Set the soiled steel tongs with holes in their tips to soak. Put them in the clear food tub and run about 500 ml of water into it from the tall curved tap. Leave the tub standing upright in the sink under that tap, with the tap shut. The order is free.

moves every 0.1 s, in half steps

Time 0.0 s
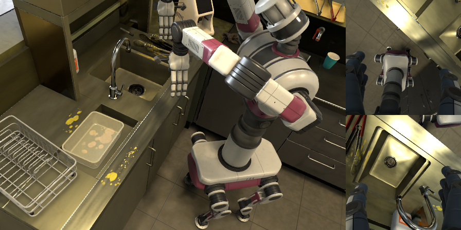C548 R516690558500600500521500402126t500425645i523574647m500574647r477574647e571602509 L530692468500600500479500598126t500576645i523426647m500426647r477426647e572623401

Rt500501500i500499500m500499500r500499500 Lt500499500i500501500m500501500r500501500
R499504494t500509500i500491500m500491500r500491500 L501502497501502502500t500491500i500509500m500509500r500509500
R495508485498502501500t500512500i500488500m500488500r500488500 L504502494500504504500t500488500i500512500m500512500r500512500
R492516466496506500500t500511499i500489499m500489499r500489499 L507504486500510511500t500489500i500511500m500511500r500511500
R488526446493510499500t500508499i500490499m500490499r500490499 L510506478499514518500t500491500i500511500m500511500r500511500
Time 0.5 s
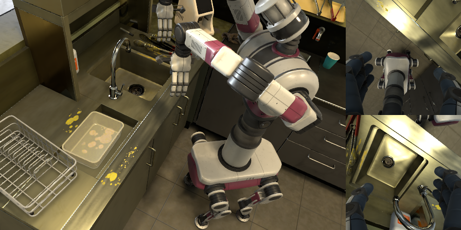C548 R515693553500600498518498402106t500437645i523560647m500560647r477560647e570603507 L531693466494600500484499599108t500564645i523439647m500439647r477439647e573622399

R483536427491514500500t500507500i500489500m500489500r500489500 L514510468499520522500t500493500i500511500m500511500r500511500
R480542415489516500500t500506500i500488500m500488500r500488500e498510481 L516510462499524527500t500494500i500511500m500511500r500511500
R480546408489516500500t500507500i500488500m500488500r500488500e500502496 L518512462499526529500t500494500i500511500m500511500r500511500
R480546408487518501500t500507500i500488500m500488500r500488500e500498504 L519512463499526529500t500493500i500511500m500511500r500511500
R479546407487518501500t500508499i500488500m500488500r500488500e494506496 L517512464500524526500t500492499i500511500m500511500r500511500
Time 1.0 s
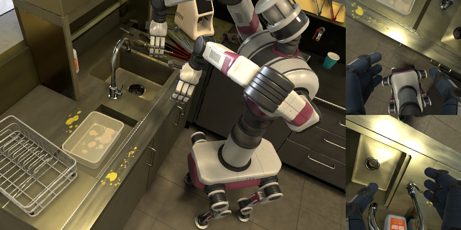C548 R509704530499599488503488401080t500445645i523543647m500543647r477543647e569606503 L535695457470595504507498600082t500555646i523456647m500456647r477456647e581617386

R477546407487516501500t500509499i500488500m500488500r500488500e490508498 L515512465500522524500t500491499i500511500m500511500r500511500
R477546407487516501500t500510500i500488500m500488500r500488500e486508504 L512508473500516520500t500490500i500512500m500512500r500512500
R478546409487518501500t500511500i500488500m500488500r500488500e483508512 L509504485498510512500t500490500i500512500m500512500r500512500
R476546410487518501500t500511500i500489500m500489500r500489500e479514507 L504502494500506504500t500490500i500512500m500512500r500512500
R473548412487516501500t500511500i500495500m500495500r500495500e473520507 L499502498501502502500t500490500i500512500m500512500r500512500
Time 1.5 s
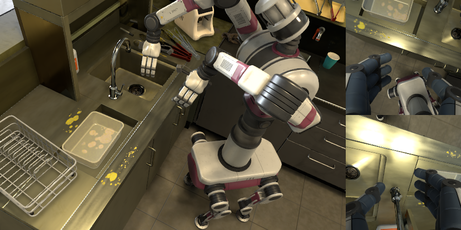C548 R503717505497598479487478403049t500459645i523526647m500526647r477526647e565609503 L537697452459591508518500598052t500542645i523473647m500473647r477473647e587616377

R464550417489514500500t500512500i500496500m500496500r500496500e465530500 Lt500489500i500506500m500506500r500506500
R454552428490514502500t500512500e458544490 Lt500488500i500505500m500505500r500505500
R443556438492514501500t500512500i500498500m500498500r500498500e454554485 Lt500488500
R436560443494512502500t500508498i500494499m500494499r500494499e447560499 Lt500494500
R430562445494512502500t500503500i500499500m500499500r500499500e443568505 Lt500491497i500505498m500505498r500505498
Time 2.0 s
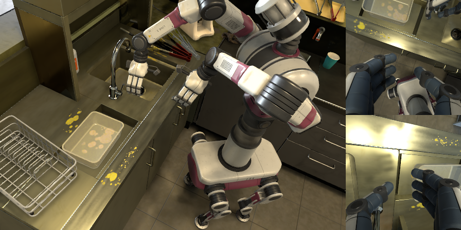C548 R489732487494596473476472407030t500474644i523522646m500522646r477522646e554621500 L537697452458591508518500598032t500529645i523479647m500479647r477479647e587616377

R428562450493512503500t500507498i500497499m500497499r500497499e451574497 Lt500495500i500500499m500500499r500500499
R427560451493512505500t500501500i500502500m500502500r500502500e457582486 Lt500494498i500502499m500502499r500502499
R428560449495512504500e458590488 Lt500489497i500504499m500504499r500504499
R431558451495510504500t500499501 Lt500499500i500500501m500500501r500500501
R439552459495510504500 Lt500495499i500502500m500502500r500502500
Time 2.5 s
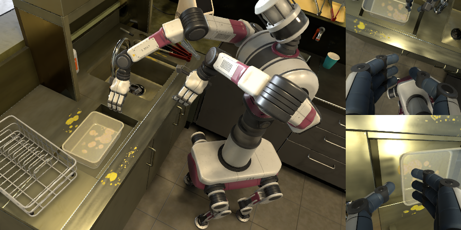C548 R472746475490595470467468411029t500476644i523522646m500522646r477522646e542644498 L537697452458591508518500598019t500519643i523483646m500483646r477483646e587617377

R452538471497508503500 Lt500503502i500496501m500496501r500496501
R470524480
R484514489499502503500
R492506497 Lt500502501
hold
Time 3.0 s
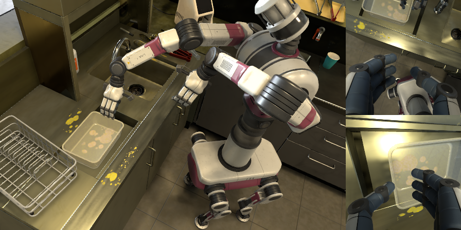C548 R465752469487594469464466413030t500475645i523523646m500523646r477523646e539656497 L537697452458591508518500598025t500522645i523479647m500479647r477479647e587617377

hold
hold
R496506502t500502499
R495512504t500506499i500498500m500498500r500498500
R490524507t500502499i500500501m500500501r500500501
R486534508t500505499i500498500m500498500r500498500
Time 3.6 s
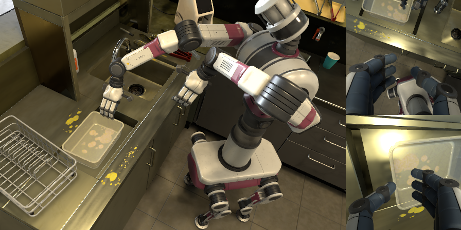C548 R464755470487594469464466413026t500478644i523522646m500522646r477522646e538658498 L537697452458591508518500598026t500522645i523479647m500479647r477479647e587617377

R487546510t500498501i500500501m500500501r500500501
R488548507
R493544503
R498538501t500503501i500495500m500495500r500495500
R498526501t500505500i500493499m500493499r500493499
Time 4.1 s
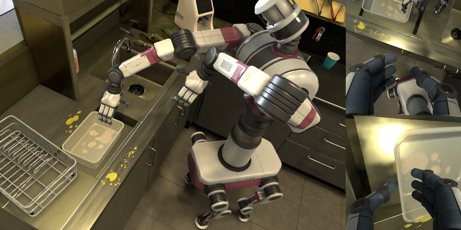C548 R461766472487594469464466413026t500477645i523521647m500521647r477521647e536671500 L537697452458591508518500598026t500522645i523479647m500479647r477479647e587617377

R498516501i500493499m500493499r500493499
Rt500502499i500498499m500498499r500498499
R500502500t500507498i500496499m500496499r500496499
Rt500503500i500498500m500498500r500498500
R500500500500498500500t500505498i500498499m500498499r500498499
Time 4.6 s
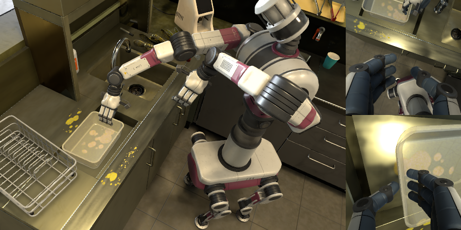C548 R461768472487594469464466413012t500484644i523514646m500514646r477514646e536673501 L537697452458591508518500598026t500522645i523479647m500479647r477479647e587617377

Rt500511496i500494498m500494498r500494498
Rt500502500i500499500m500499500r500499500
Rt500499502i500500501m500500501r500500501
Rt500494503i500499502m500499502r500499502
Ri500497501m500497501r500497501
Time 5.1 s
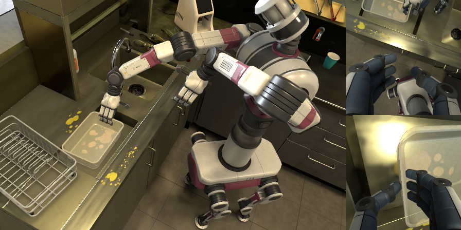C548 R461768472487594468465466413007t500487644i523512646m500512646r477512646e536673501 L537697452458591508518500598026t500522645i523479647m500479647r477479647e587617377

Ri500496500m500496500r500496500
Rt500498500i500495500m500495500r500495500
Ri500495500m500495500r500495500
Rt500502500i500499500m500499500r500499500
Rt500511496i500497498m500497498r500497498
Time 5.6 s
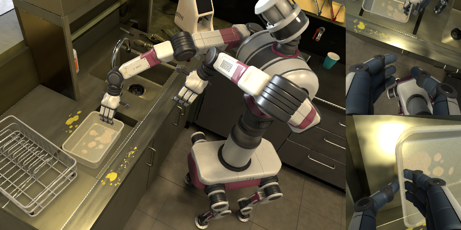C548 R461768472487594468465466413004t500484645i523506647m500506647r477506647e536673501 L537697452458591508518500598026t500522645i523479647m500479647r477479647e587617377

Rt500503500i500498500m500498500r500498500
Rt500501500
Rt500507497i500496498m500496498r500496498
Rt500517491i500491495m500491495r500491495
Rt500524486i500488493m500488493r500488493
R500498500t500522487
Rt500522489
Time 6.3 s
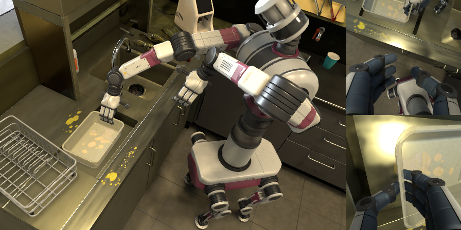C548 R461768472487594468465466413000t500489643i523504645m500504645r477504645e536673501 L537697452459591508518500598026t500522645i523479647m500479647r477479647e587617377

Rt500521489
R500496500
R502488499498500501500i500488495
R502480499
R502462499496500502500
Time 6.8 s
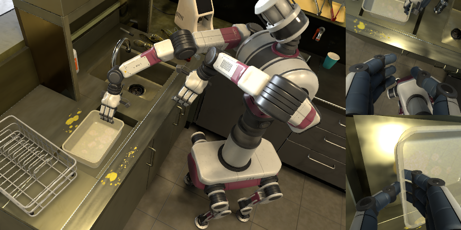C548 R461766472487594468465465413000t500489643i523504646m500504645r477504645e536670501 L537697452458591508518500598026t500522645i523479647m500479647r477479647e587617377

R504444500492500501500e502438510
R508430499491502504500e505420511
R515426500491502504500
R530434500492502501500i500487493m500487494r500488494
R548446501492502501500
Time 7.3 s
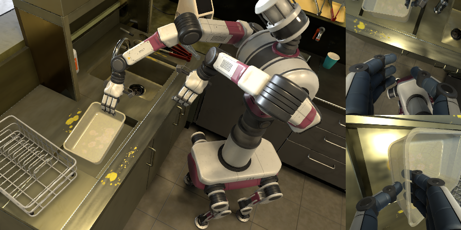C548 R465749472484591461465458416000t500490643i523505647m500506646r477505646e539650502 L537697452459591508518500598026t500522645i523479647m500479647r477479647e587616377

R571464502493502503500
R587474504494504502500
R589482503496506500500t500519490i500485492m500486493r500486493e525426528
R578488503497504499500
R554492505497502499500
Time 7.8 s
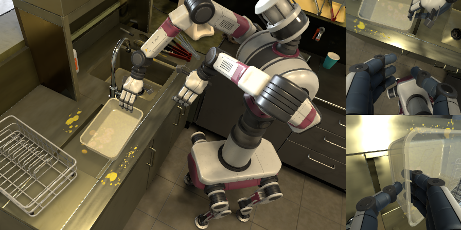C548 R484742472480589458463454420000t500490643i523505647m500506646r477505646e546629507 L537697452459591508518500598026t500522645i523479647m500479647r477479647e587617377

R532496504
R516498502
hold
hold
R499500498498500501500
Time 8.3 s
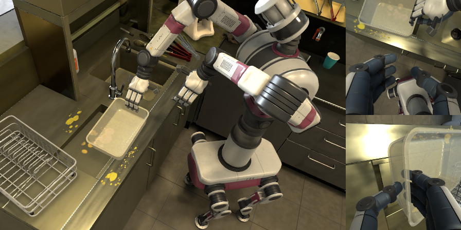C548 R490742472480588458462453420000t500490643i523505646m500506646r477506646e547626509 L537697452459591508518500598026t500522645i523479647m500479647r477479647e587616377

hold
R500500500
R501500502
R505500511t500518491
R510498524
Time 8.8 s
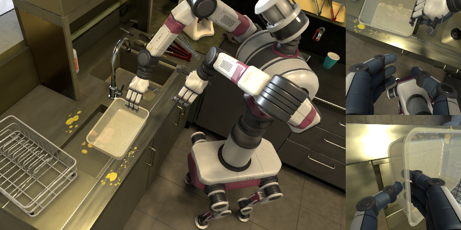C548 R490742473480588457462453420000t500490643i523505646m500506646r477506646e547626511 L537697452459591508518500598026t500522645i523479647m500479647r477479647e587616377

R521498548
R532500569e494480581
R540500587498502501500
R544498596
R548500601
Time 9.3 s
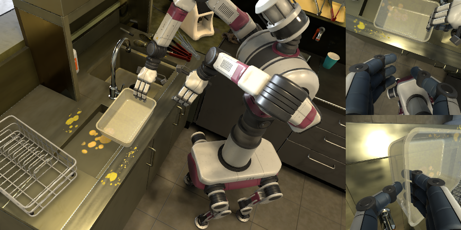C548 R499742492479588457462452421000t500490643i523505646m500506646r477506646e546621533 L537697452459591508518500598026t500522645i523479647m500479647r477479647e587616377

R548500601e518490612
R546500602e525492609
R546500602498500501500e531494598
R548500601e538492588
R548498601500502500500e544492581
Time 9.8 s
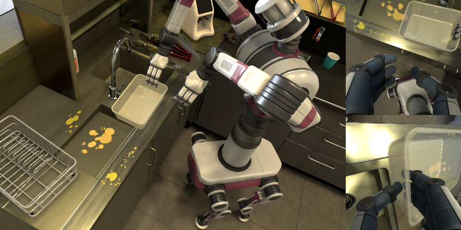C548 R510742516478587456462451421000t500490643i523505646m500506646r477506646e554619561 L537697452459591508518500598026t500522645i523479647m500479647r477479647e587616377

R549498603499510498500e550496581
R547500604499518498500t500517492i500484491m500485492
R547500604500526500500
R548500601500532500500
R544500596502534499500
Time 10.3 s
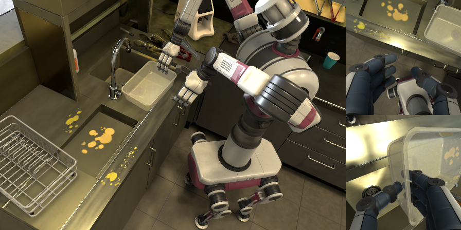C548 R525741546471587460449450430000t500490643i523504646m500505646r477506647e571618584 L537697452459591508518500598026t500522645i523479647m500479647r477479647e587616377

R536500587502536499500
R521500563500532500500i500488493r500482490e558508544
R510500539500528500500e529502518
R501500528502526499500e500488489
R494500520502530499500i500486492r500484492e459472446
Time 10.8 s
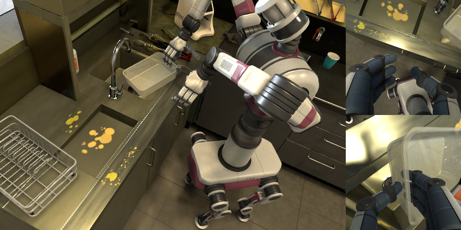C548 R530742560462587469431451446000t500490643i523505646m500505646r477506646e583619593 L537697452459591508518500598026t500522645i523479647m500479647r477479647e587616377

R484502518503536501500
R477504512501538502500
R475504508500538500500
R476504504500538500500
R471508499501538502500
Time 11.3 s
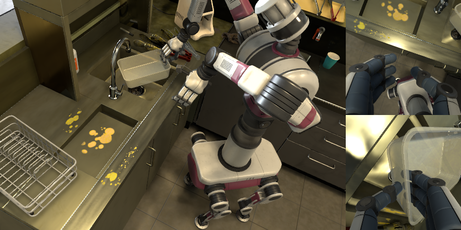C548 R525743564455588484417452472000t500490643i523505646m500505646r477506646e566614573 L537697452458591508518500598026t500522645i523479647m500479647r477479647e587616377

R464512492501538502500
R458514490499538503500
R458514488499540503500
R458516488500540500500
R459522485500538500500
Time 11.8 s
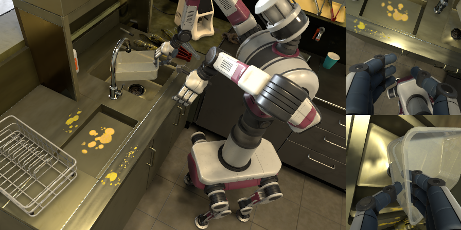C548 R515746562451587500413451500000t500490643i523505646m500505646r477506646e552617554 L537697452458591508518500598026t500522645i523479647m500479647r477479647e587616377

R462534484500536500500
R469552485499536498500t500516493i500485492
R476568484499536498500
R483584486498532496500
R489594490497526493500
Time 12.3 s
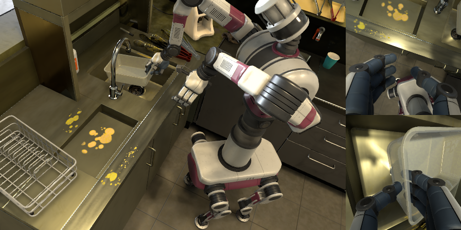C548 R506763558457589516417454531000t500490643i523505646m500505646r477505646e539632537 L537697452458591508518500598026t500522645i523479647m500479647r477479647e587616377

R493598494495516489500
R497598497494508485500
R497596499493504483500
R498590501492500482500
R498580501490500482500
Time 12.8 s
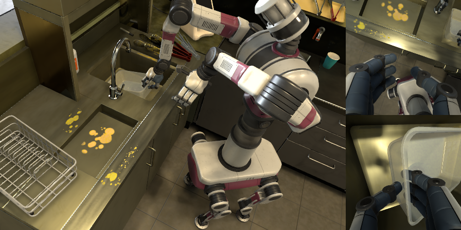C548 R505789557472595514414469541000t500490643i523505646m500505646r477505646e532655539 L537697452458591508518500598026t500522645i523479647m500479647r477479647e587616377

R497572503491500484500
R497562503492500486500
R498552501494500487500
R498542501496500491500
R498534501495498493500
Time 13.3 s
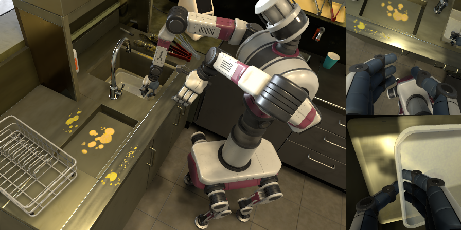C548 R505805557485599508411483543000t500489644i523503645m500504645r477504646e531670545 L537697452458591508518500598026t500522645i523479647m500479647r477479647e587616377

R498524501t500519491i500487493
R498514501498500496500t500515493i500490495m500490495r500490494
R498506501t500506498i500496498m500496498r500496498
Rt500499500i500501500m500501500r500501500
Rt500498500i500502500m500502500r500502500
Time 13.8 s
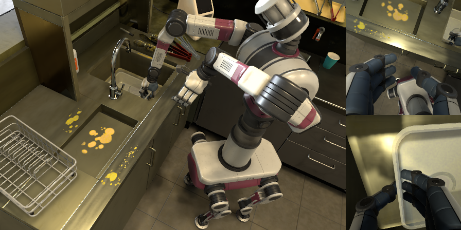C548 R505809557488599506411486543000t500487645i523504645m500504645r477504646e531674547 L537697452458591508518500598026t500522645i523479647m500479647r477479647e587616377

Rt500497500i500503500m500503500r500503500
Rt500496500i500504500m500504500r500504500
Rt500489500i500514501m500514501r500514501
Rt500491500
Rt500495500i500511501m500511501r500511501
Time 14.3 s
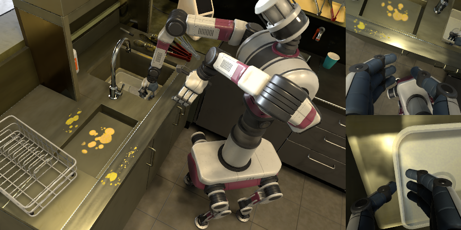C548 R505809557487599506411486543019t500479645i523515646m500515646r477515646e531674547 L537697452459591508518500598026t500522645i523479647m500479647r477479647e587616377

hold
hold
hold
R501492497
R501480497
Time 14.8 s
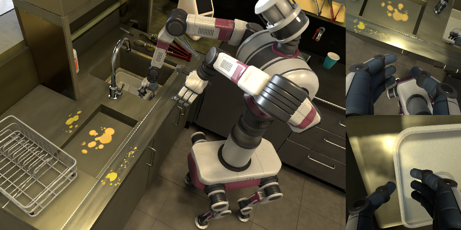C548 R505808557487599506411486543026t500477645i523521647m500521647r477521647e531673547 L537697452459591508518500598026t500522645i523479647m500479647r477479647e587616377

R502462499
R503446503500498500500t500496500i500505500m500504500r500505500
R506428508499492498500t500488500i500513500m500513500r500513500
R505414515498484496500t500480500i500520500m500521500r500520500
R504404524498476494500t500474500i500525500m500526500r500525500
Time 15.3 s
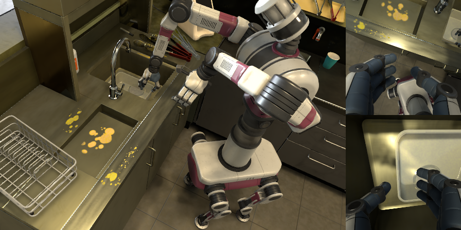C548 R506789559488599504407487535053t500465645i523535647m500535647r477535647e533657550 L537697452459591508518500598026t500522645i523479647m500479647r477479647e587616377

R504402535499472494500t500476500i500522500m500522500r500522500
R502408545499468494500
R500416550499466494500m500507499
R499428557499464492500
R499438564501462493500
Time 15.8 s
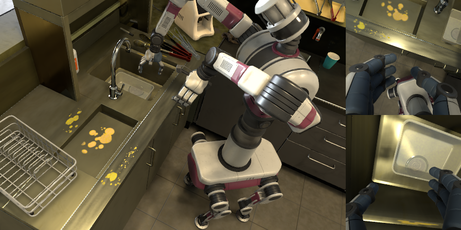C548 R506768570492600501401492508090t500445645i523553647m500553647r477553647e543638565 L537697452459591508518500598026t500522645i523479647m500479647r477479647e587616377

R499446568501462493500
R496448567501462493500
R494448568502462495500
R497450569502462495500
R496454567503462497500
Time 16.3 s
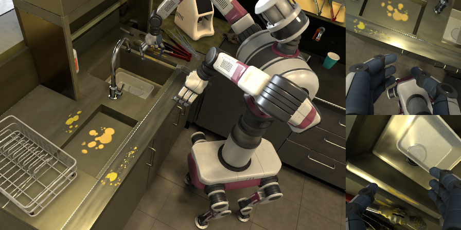C548 R506753590498600500405498469092t500445645i523553647m500554646r477553647e555633580 L537697452459591508518500598026t500522645i523479647m500479647r477479647e587616377

R493462564506462499500
R490476563511464504500
R488486562513466510500
R484494559514468513500
R482498560515468515500e519508524
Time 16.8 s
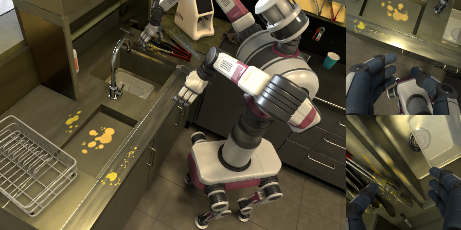C548 R503748607489599508420496440092t500445645i523553647m500554646r477553647e562633588 L537697452459591508518500598026t500522645i523479647m500479647r477479647e587616377

R484500559515468515500e521512528
R484500559516468517500
R482498560516468517500
R484500559516468517500
R484500559516468517500
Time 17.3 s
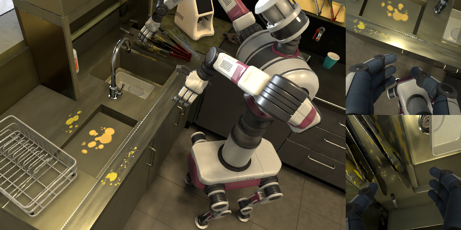C548 R498748623471594516442496419092t500445645i523553647m500554646r477553647e568637596 L537697452459591508518500598026t500522645i523479647m500479647r477479647e587616377

R484500559515468515500
R484500553513472514500
R487502545512476512500
R492500532508482509500
R494500520505490507500
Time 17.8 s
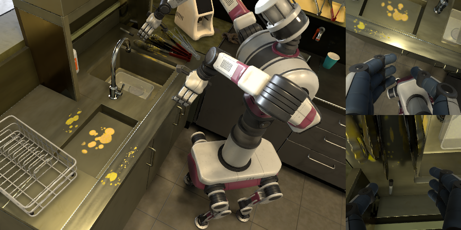C548 R494748635458589517462499407092t500445645i523553647m500554646r477553647e577645605 L537697452459591508518500598026t500522645i523479647m500479647r477479647e587616377

R498500510504496505500
hold
R500498500
hold
hold
R496506502
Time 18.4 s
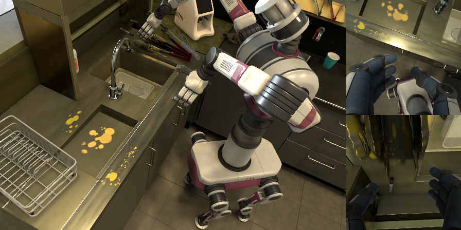C548 R494748636456588518463500407092t500445645i523553647m500554646r477553647e577645605 L537697452458591508518500598026t500522645i523479647m500479647r477479647e587616377

R493512503
R490520507
R486528508499500498500
R486536508
R488540507
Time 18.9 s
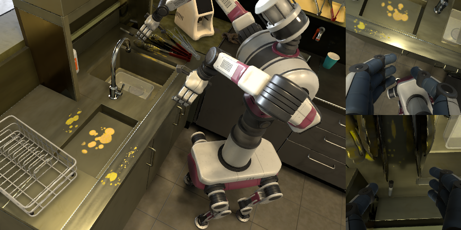C548 R491754638457589517463500407092t500445645i523553647m500554646r477553647e574652606 L537697452458591508518500598026t500522645i523479647m500479647r477479647e587616377

R493542505
R497538503
R498534501
R500530500
R502522499
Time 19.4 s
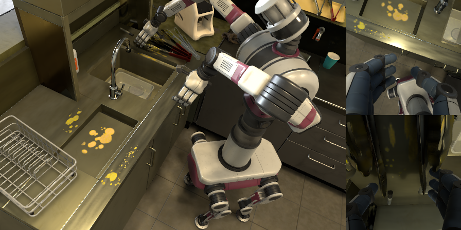C548 R490764638457589517463500407092t500445645i523553647m500554646r477553647e571660606 L537697452458591508518500598026t500522645i523479647m500479647r477479647e587616377

R500512500
hold
R500502500
hold
Rt500507500i500496500m500494501r500496500
hold
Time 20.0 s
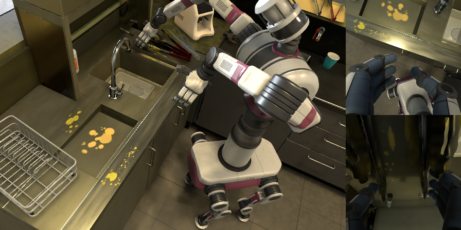C548 R490765638457589517463500407090t500446645i523553647m500553647r477553647e571661606 L537697452458591508518500598026t500522645i523479647m500479647r477479647e587616377

Ri500496500m500495500
Rt500498500i500496500m500501500r500496500
Ri500496500
Ri500496500r500496500
Ri500496500r500501500
Ri500496500
Ri500495500
Ri500495500
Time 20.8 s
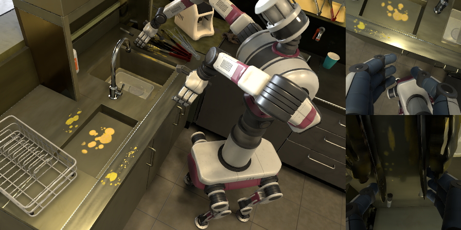C548 R490765638457589517463500407087t500446645i523543647m500551647r477549647e571661606 L537697452458591508518500598026t500522645i523479647m500479647r477479647e587616377

Rt500503500i500500499
Rt500514500i500496500m500495500r500495500
Rt500525498i500491499m500489500r500489500
Rt500530496i500484498m500485499r500485499
Rt500522497i500485498m500489500
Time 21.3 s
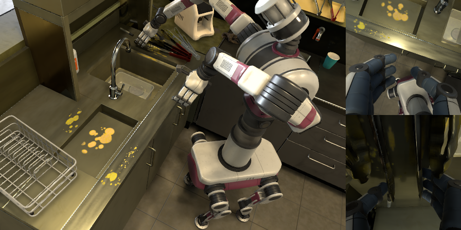C548 R490765638457589517463500407054t500468644i523534646m500540647r477538647e571661606 L537697452459591508518500598026t500522645i523479647m500479647r477479647e587616377

Rt500522495i500477496m500483498r500482498
Rt500518495i500477495m500483497r500483497
Rt500517495i500478495m500484497r500484497
Rt500512497i500484497m500488498r500489498
Rt500504500i500491499m500494500r500494500
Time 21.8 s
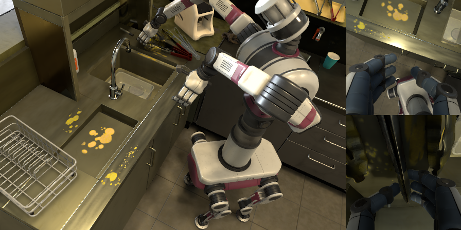C548 R490765638457589517463500407014t500487639i523513643m500519644r477518643e571661606 L537697452458591508518500598026t500522645i523479647m500479647r477479647e587616377

Rt500503501i500492499m500495500r500495500
Rt500505500i500490498m500496500r500495500
Rt500508498i500489497m500495499r500494499
Rt500510497i500488497m500494499r500494499
Rt500513495i500487495m500494498r500493498
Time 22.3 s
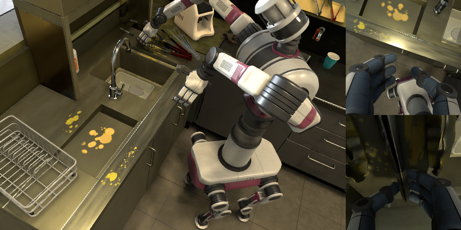C548 R490765638457589517463500407013t500486642i523511645m500517644r477514644e571661606 L537697452458591508518500598026t500522645i523479647m500479647r477479647e587616377

Rt500515493i500486494m500493497r500492497
hold
R502496499t500517493i500485494m500491497r500490496
R502488499499500498500t500514495i500486495m500492498r500491497
R502472499498500496500t500510497i500488496m500494499r500493498
R502452499498500494500t500509497m500495499r500494498
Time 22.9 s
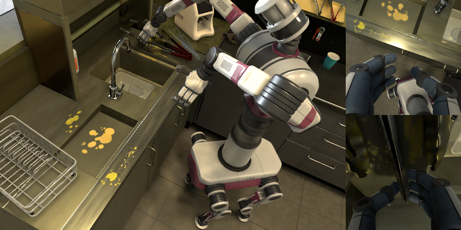C548 R491763638458589517463500407012t500486643i523511646m500516645r477513644e572659606 L537697452459591508518500598026t500522645i523479647m500479647r477479647e587616377

R503438497497500493500
R500432491493500490500t500513495i500487494m500494498r500494498e519470505
R494440476493500490500t500516493i500486493m500493497r500493497e506474499
R484458459492502492500t500519491i500486493m500492497r500491497
R473480438491504493500
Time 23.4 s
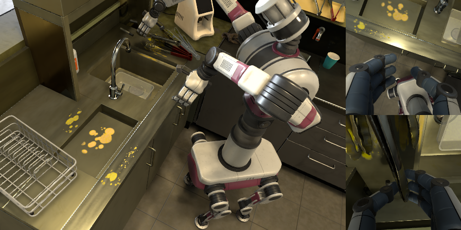C548 R489748633464592512462498408012t500485643i523510646m500515644r477513644e574651606 L537697452458591508518500598026t500522645i523479647m500479647r477479647e587616377

R465500419489504494500t500520491i500485494m500491497r500490497
R461518410488504497500r500490496
R461530410488504498500
R465544419488504498500
R471560428488502498500
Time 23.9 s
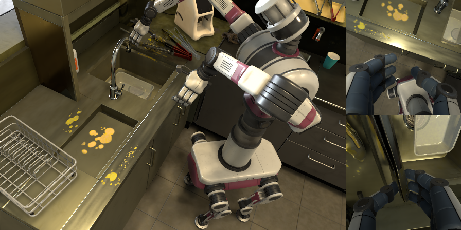C548 R480753611467594505458490410012t500485644i523510647m500515644r477512644e562651597 L537697452458591508518500598026t500522645i523479647m500479647r477479647e587616377

R474572435488500498500
R476580439491500500500
R476584440491498500500
R478586440491498500500
R478580444491500500500
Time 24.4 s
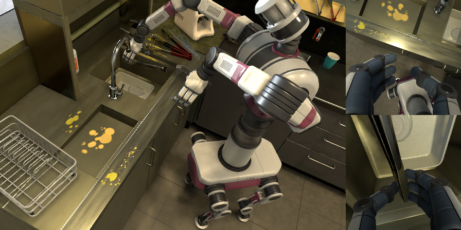C548 R473775594469595496458483411012t500485644i523510647m500515644r477512644e550666588 L537697452458591508518500598026t500522645i523479647m500479647r477479647e587616377

R480572450493500499500
R486556463496498500500t500519491m500490496r500489496
R490536476496498502500
R494518487
hold
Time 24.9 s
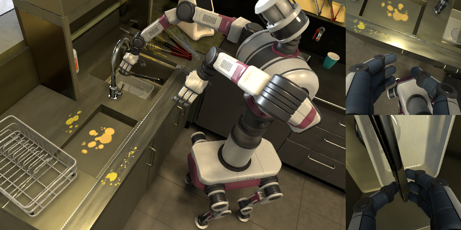C548 R469787585469595492459479411011t500485644i523510647m500514644r477512644e546679582 L537697452458591508518500598026t500522645i523479647m500479647r477479647e587616377

hold
R500498500499500498500
hold
hold
hold
R499506498
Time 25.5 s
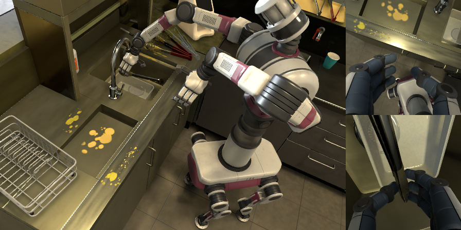C548 R469788584469595492458479411011t500485644i523510647m500514644r477512644e546679582 L537697452459591508518500598026t500522645i523479647m500479647r477479647e587616377

R495514493502500499500
R493528488504502498500
R489540481506502498500
R488550477507502497500t500518492r500489495
R486554473507502497500
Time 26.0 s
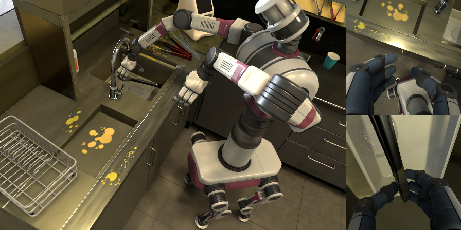C548 R467796581471596496457483411012t500485644i523510647m500514644r477512644e542687575 L537697452458591508518500598026t500522645i523479647m500479647r477479647e587616377

R488552477507500497500
R490546482506500498500
R495540489506500498500
R497536493506500498500
R496532495506500498500
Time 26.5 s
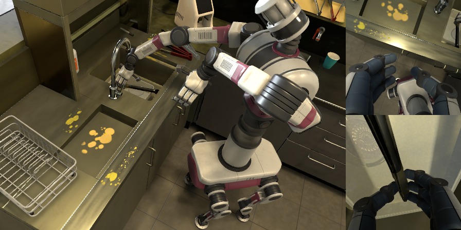C548 R465808577474596501457489411011t500485644i523509646m500514644r477511644e542703563 L537697452458591508518500598026t500522645i523479647m500479647r477479647e587616377

R498526496t500519492i500487494m500490496
R499518498502500499500
R500512500t500513495i500492496m500494497r500493497e520558461
Rt500505498i500497499m500498499r500498499e515538474
Rt500500499i500501500m500501500r500501500e507512491
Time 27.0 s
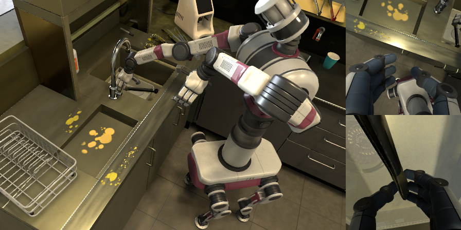C548 R465813576475597502456491410012t500484645i523509646m500513644r477510644e546717554 L537697452459591508518500598026t500522645i523479647m500479647r477479647e587617377

Rt500498499i500502500m500503500r500503500e501502497
Rt500497499i500503500m500504500r500504500e502500499
R499500498t500497500i500504500m500504500r500505500e502500499
Rt500488500i500516500m500515502r500515502e500498500
Rt500478500i500526499m500525502r500524502e500498500
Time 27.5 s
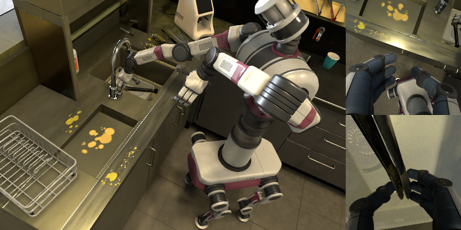C548 R465813576474597503457491410027t500476645i523517647m500521645r477519645e546717553 L537697452458591508518500598026t500522645i523479647m500479647r477479647e587616377

Rt500468498i500536497m500533501r500532501e500500500
Rt500463496i500530499m500540497r500540498e502500499
Rt500468495i500517500m500520499r500534495e502500499
Rt500478495i500506501m500503500r500524495e502500499
Rt500501501i500500501m500491501r500496501e500500500
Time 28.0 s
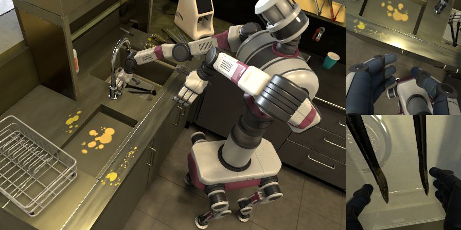C548 R465813576474597503456491410109t500434641i523553646m500560646r477569643e546717553 L537697452458591508518500598026t500522645i523479647m500479647r477479647e587616377

Rt500511503r500485503e500498500
R500500500t500513503r500483503e500498500
Rt500508502r500490502e502500499
hold
hold
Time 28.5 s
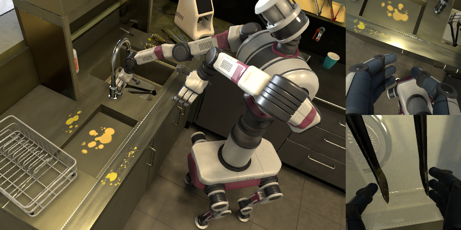C548 R465813576474597503456491410090t500444644i523552647m500553646r477553646e546717553 L537697452458591508518500598026t500522645i523479647m500479647r477479647e587616377

R496494502e485462526 L494506507501502502500
R498484501e474422551 L487514514503504507500
R506468504498502501500e472400562 L473526527506504513500
R509452500496500502500 L463538540508508518500
R514440503494500502500 L452548551510510524500
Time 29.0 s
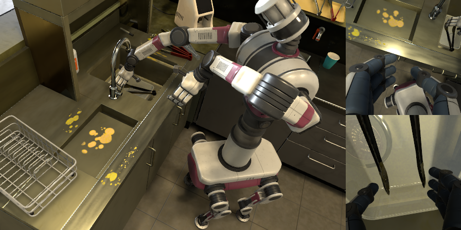C548 R465806576473596502456490411089t500445645i523552647m500552646r477552647e541699565 L532702457451586513522498598026t500522645i523479647m500479647r477479647e582619381

R521436504494500501500 L444554557514512527500
R532432508492500497500 L442556562515512529500
R542432512491498495500 L442558562515512529500e438580527
R555430516491498493500 L442558562513512529500e439594524
R563430519492496492500 L442558562513512529500
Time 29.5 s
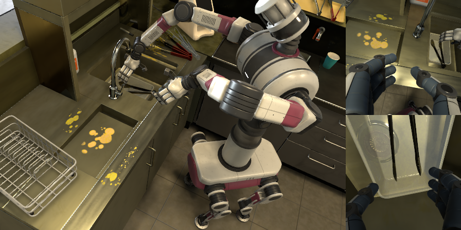C548 R475788579474597496456484411089t500446645i523552647m500552646r477552647e543673579 L516717474435570528533494594026t500522645i523479647m500479647r477479647e567635390

R567430519492496491500 L442558562515512530500
R567434519492498491500 L441558560515514530500
R559440516492498492500 L439558561515512529500
R552448515492496492500 L439558561513512529500
R537462510 L439556559511510526500
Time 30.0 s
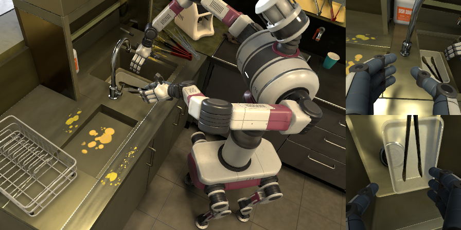C548 R491771583480597488458480412089t500446645i523552647m500552646r477552647e556656593 L500732491424548543545493589026t500522645i523479647m500479647r477479647e557664398

R521476508498498494500 L435552556511508519500
R508490503498500496500 L436544548508506514500
R503498501 L441534541504504509500
L455522528
L472512516
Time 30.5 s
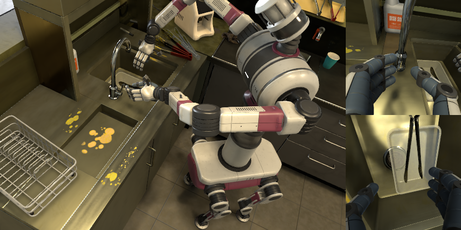C548 R494768584482597486458480412089t500446645i523552647m500552646r477552647e559653595 L485742503421537549551493586026t500522645i523479647m500479647r477479647e556681410

R500500500 L487504506
hold
L498500501
hold
hold
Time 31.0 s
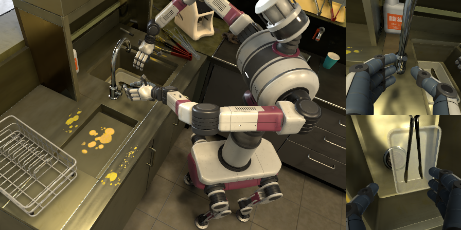C548 R494768584482597486458480412089t500446645i523552647m500552646r477552647e559653595 L483743504421537549550493586026t500522645i523479647m500479647r477479647e556682411

L496504502
L492508506
L483514512
L474516516t500497500i500503500m500503500r500503500
L470518517t500495498i500502499m500502499r500502499
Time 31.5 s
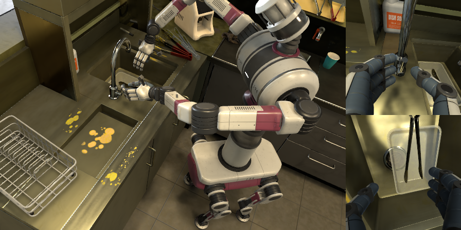C548 R494768584482597486458480412089t500446645i523552647m500552646r477552647e559653595 L480745506421537549550493586025t500522645i523479647m500479647r477479647e556685415

L472518516t500497500i500503500m500503500r500503500
L475514507504500498500t500494498i500503499m500503499r500503499
L480508498509500496500t500500501i500501501m500501501r500501501
L483506486517498493500t500495499i500502500m500502500r500502500
L484506474522498490500t500501501i500500501m500500501r500500501
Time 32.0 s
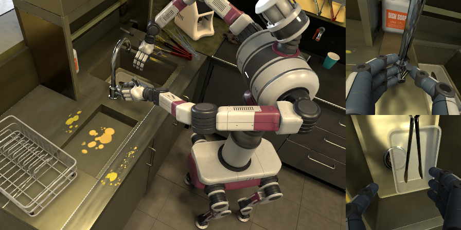C548 R494768584482597486458480412089t500446645i523552647m500552646r477552647e559653595 L474748508422536552550486585020t500520645i523483646m500483646r477483646e557691418

L481508467528498488500
L480512465531500486500
L480516465533500486500
L480518465533498486500t500493498
L481522467533498486500t500492498
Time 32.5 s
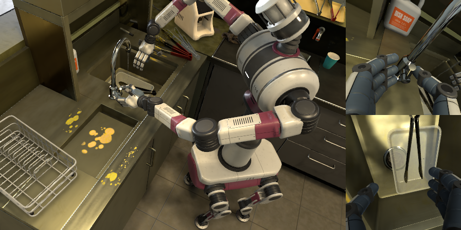C548 R494768584482597486458480412089t500446645i523552647m500552646r477552647e559654595 L471751501427530561547457577025t500525646i523482647m500482647r477482647e562704410

L484526468533498486500t500491498
L485530470532498484500t500490497
L486532473530498485500t500489497
L490534476524498490500t500488497
L490534478517498493500t500488497
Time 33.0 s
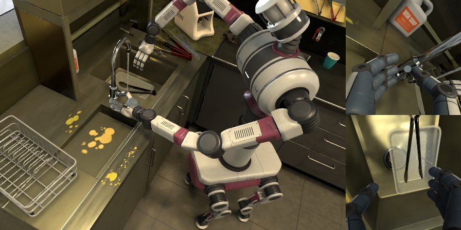C548 R494768584482597486458480412089t500446645i523552647m500552646r477552647e559653595 L468757496430522568539432562023t500523646i523483647m500483647r477483647e572722413

L493526483511498495500t500488496
L495518489
L495516489t500487496
Lt500486495
Lt500484495
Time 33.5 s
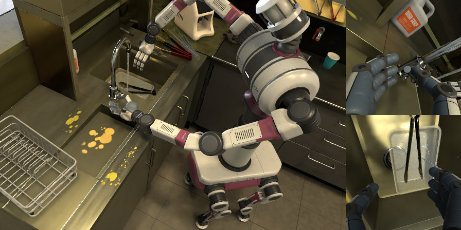C548 R494768584482597486458480412089t500446645i523552647m500552646r477552647e559654595 L468759495431519570538428558024t500524646i523483647m500483647r477483647e574724417

L496514491t500483494
hold
Lt500482494
Lt500481493
hold
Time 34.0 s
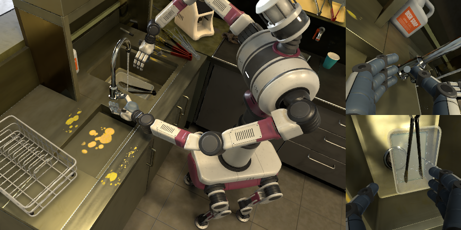C548 R494768584482597486458480412089t500446645i523552647m500552646r477552647e559654595 L468759495431519569538428558024t500523646i523483647m500483647r477483647e574724417

Lt500480493
Lt500479492
hold
Lt500479492
Lt500478492
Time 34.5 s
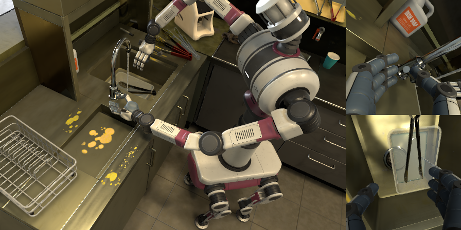C548 R494768584482597486458480412089t500446645i523552647m500552646r477552647e559654595 L468759495431519570538428558022t500522645i523483647m500483647r477483647e574724417

Lt500478492
Lt500478491
Lt500478491
hold
Lt500478491
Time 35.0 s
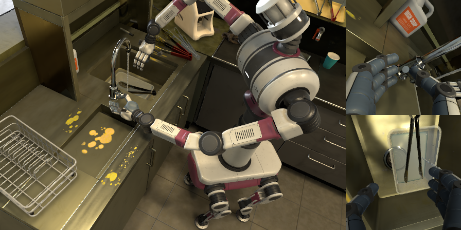C548 R494768584482597486458480412089t500446645i523552647m500552646r477552647e559654595 L468759495431519570538428558021t500521645i523483647m500483647r477483647e574724417

Lt500477491
hold
Lt500477490
hold
hold
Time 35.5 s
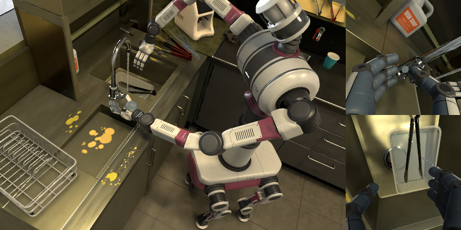C548 R494768584482597486458480412089t500446645i523552647m500552646r477552647e559654595 L468759495431519570538428558020t500520645i523483647m500483647r477483647e574724417

Lt500477490
hold
hold
hold
hold
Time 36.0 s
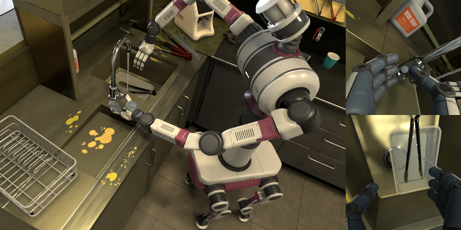C548 R494768584482597486458480412089t500446645i523552647m500552646r477552647e559653595 L468759496431519570538428558020t500520645i523483647m500483647r477483647e574724417

hold
hold
hold
Lt500477490
Lt500476490
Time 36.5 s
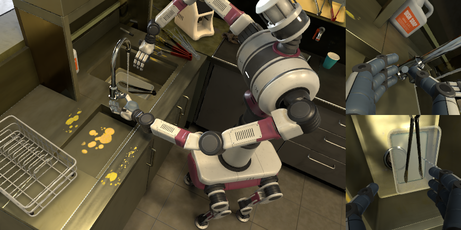C548 R494768584482597486458480412089t500446645i523552647m500552646r477552647e559653595 L468759496431519570538428558020t500520645i523483647m500483647r477483647e574724417

Lt500476489
hold
Lt500477489
hold
hold
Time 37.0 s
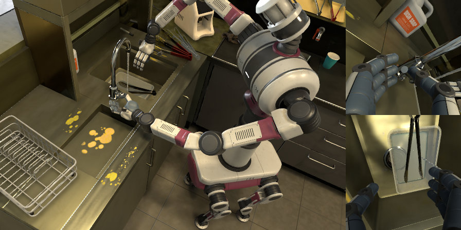C548 R494768584482597486458480412089t500446645i523552647m500552646r477552647e559653595 L468759496431519570538428558019t500519645i523483647m500483647r477483647e573724417

L495520483
hold
hold
hold
hold
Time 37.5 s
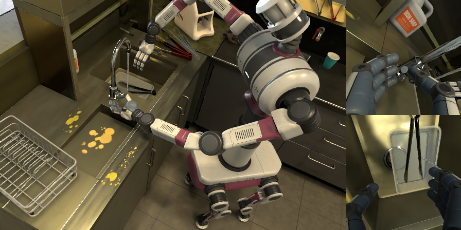C548 R494768584482597486458480412089t500446645i523552647m500552646r477552647e559653595 L468759496431519570538428558019t500519645i523483647m500483647r477483647e573724417

hold
Le497500493
Lt500478490
Le493494490
hold
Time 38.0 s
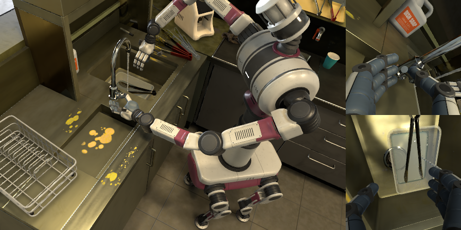C548 R494768584481597486458480412089t500446645i523552647m500552646r477552647e559654595 L468759496431519570538428557019t500519645i523483647m500483647r477483647e572723416

Le494494492
L498518486
L500516491493496499500
L505510496487496501500
L510502502480498504500
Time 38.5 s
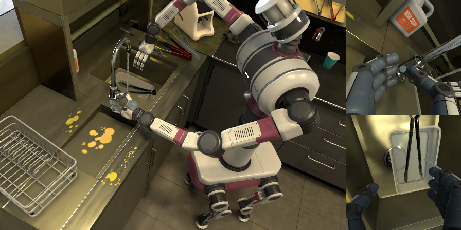C548 R494768584482597486458480412089t500446645i523552647m500552646r477552647e559654595 L468758496430521568538430560016t500516644i523483647m500483647r477483647e571722413

L509494507474498509500
L507486510469498514500t500486494
L506478515465500515500t500493497
L509474520463500516500t500499500m500501499
L511474526464500518500t500508504m500505498
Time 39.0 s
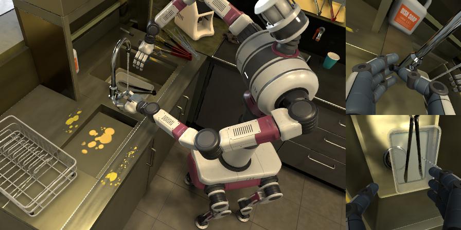C548 R494768584482597486458480412089t500446645i523552647m500552646r477552647e559653595 L471755499426530560544454577007t500501637i523482647m500476649r477483647e566714409

L515478529464500518500t500516507m500509497
L517482534463502516500t500516507m500512497
L519486538463502516500t500512504m500514496
L519490540467502514500t500507502m500516496
L522494541472502512500m500518495
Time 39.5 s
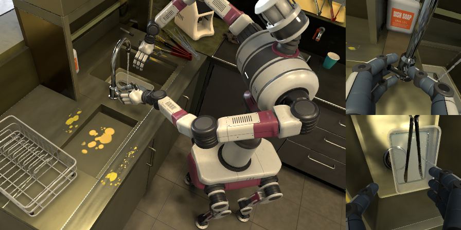C548 R494768584482597486458480412089t500446645i523552647m500552646r477552647e559653595 L473750505421536549548488587027t500517644i523482647m500473649r477483647e561702415

L524500540482502508500i500501499m500520494
L523504538491502504500m500522493
L523508534496502500500m500524492
L522508532m500525492
L516504521m500523492
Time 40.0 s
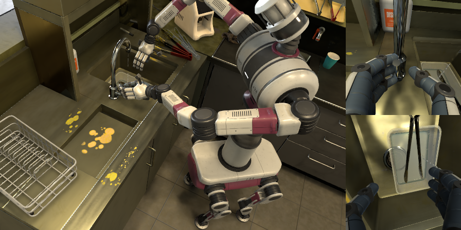C548 R494768584482597486458480412089t500446645i523552647m500552646r477552647e559653595 L476750512419537545549499587023t500519645i523482646m500478647r477483647e560699421

L513504516m500522492
hold
Lm500523491
Lm500524491
Lm500525490
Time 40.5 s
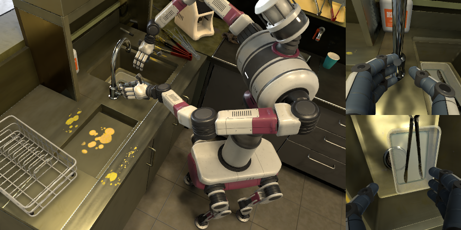C548 R494768584482597486458480412089t500446645i523552647m500552646r477552647e559653595 L476750512419537545548499588023t500519645i523483646m500478647r477483647e560700422

Lt500505500i500496500m500521491r500496499
L510500513504504498500t500507500i500493500m500519491r500494499
L509498511m500518491r500494500
L512492503505506496500
L519484494507506495500t500504500i500497500m500515493r500496500
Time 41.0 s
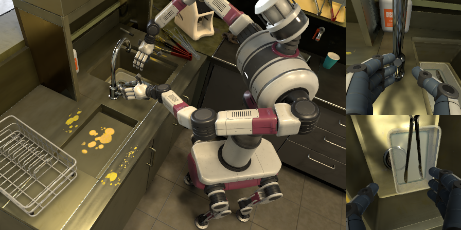C548 R494768584482597486458480412089t500446645i523552647m500552646r477552647e559654595 L476750512419537546549498587029t500524645i523477646m500478646r477477646e560699420

L528476484507506497500t500511500i500489500m500505496r500489500e498496451
L538474477t500519500i500481500m500493499r500481500
L546476469502502499500m500480503
L550476465m500475504
L549478468i500496500m500480503
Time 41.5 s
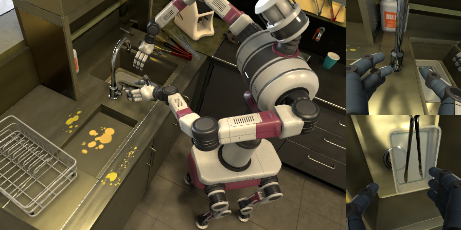C548 R494768584482597486458480412089t500446645i523552647m500552646r477552647e559654595 L487743505422537550552493585056t500542645i523458646m500469645r477459647e559696405

L543480475
L530486483
L519492488
hold
hold
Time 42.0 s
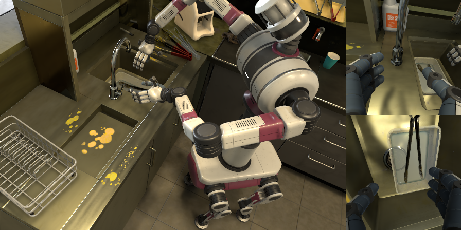C548 R494768584482597486458480412089t500446645i523552647m500552646r477552647e559654595 L494740501422537550552493585069t500544645i523457647m500458646r477457647e560694398

hold
hold
hold
hold
hold
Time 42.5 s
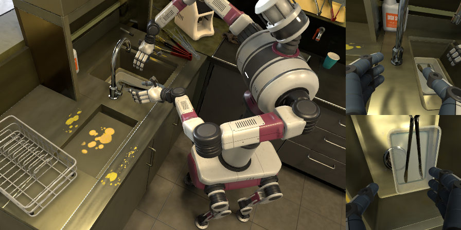C548 R494768584482597486458480412089t500446645i523552647m500552646r477552647e559653595 L494740501422537550552493585069t500544645i523457647m500458646r477457647e560695398

hold
hold
hold
hold
hold
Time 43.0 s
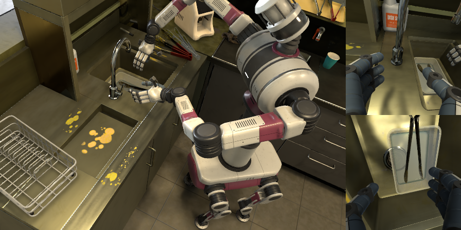C548 R494768584482597486458480412089t500446645i523552647m500552646r477552647e559653595 L494740501422537550552493585069t500544645i523457647m500458646r477457647e560695398

hold
hold
hold
hold
hold
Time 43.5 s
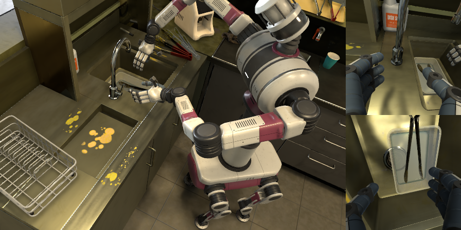C548 R494768584482597486458480412089t500446645i523552647m500552646r477552647e559653595 L494740501422537550552493585069t500544645i523457647m500458646r477457647e560695398

done
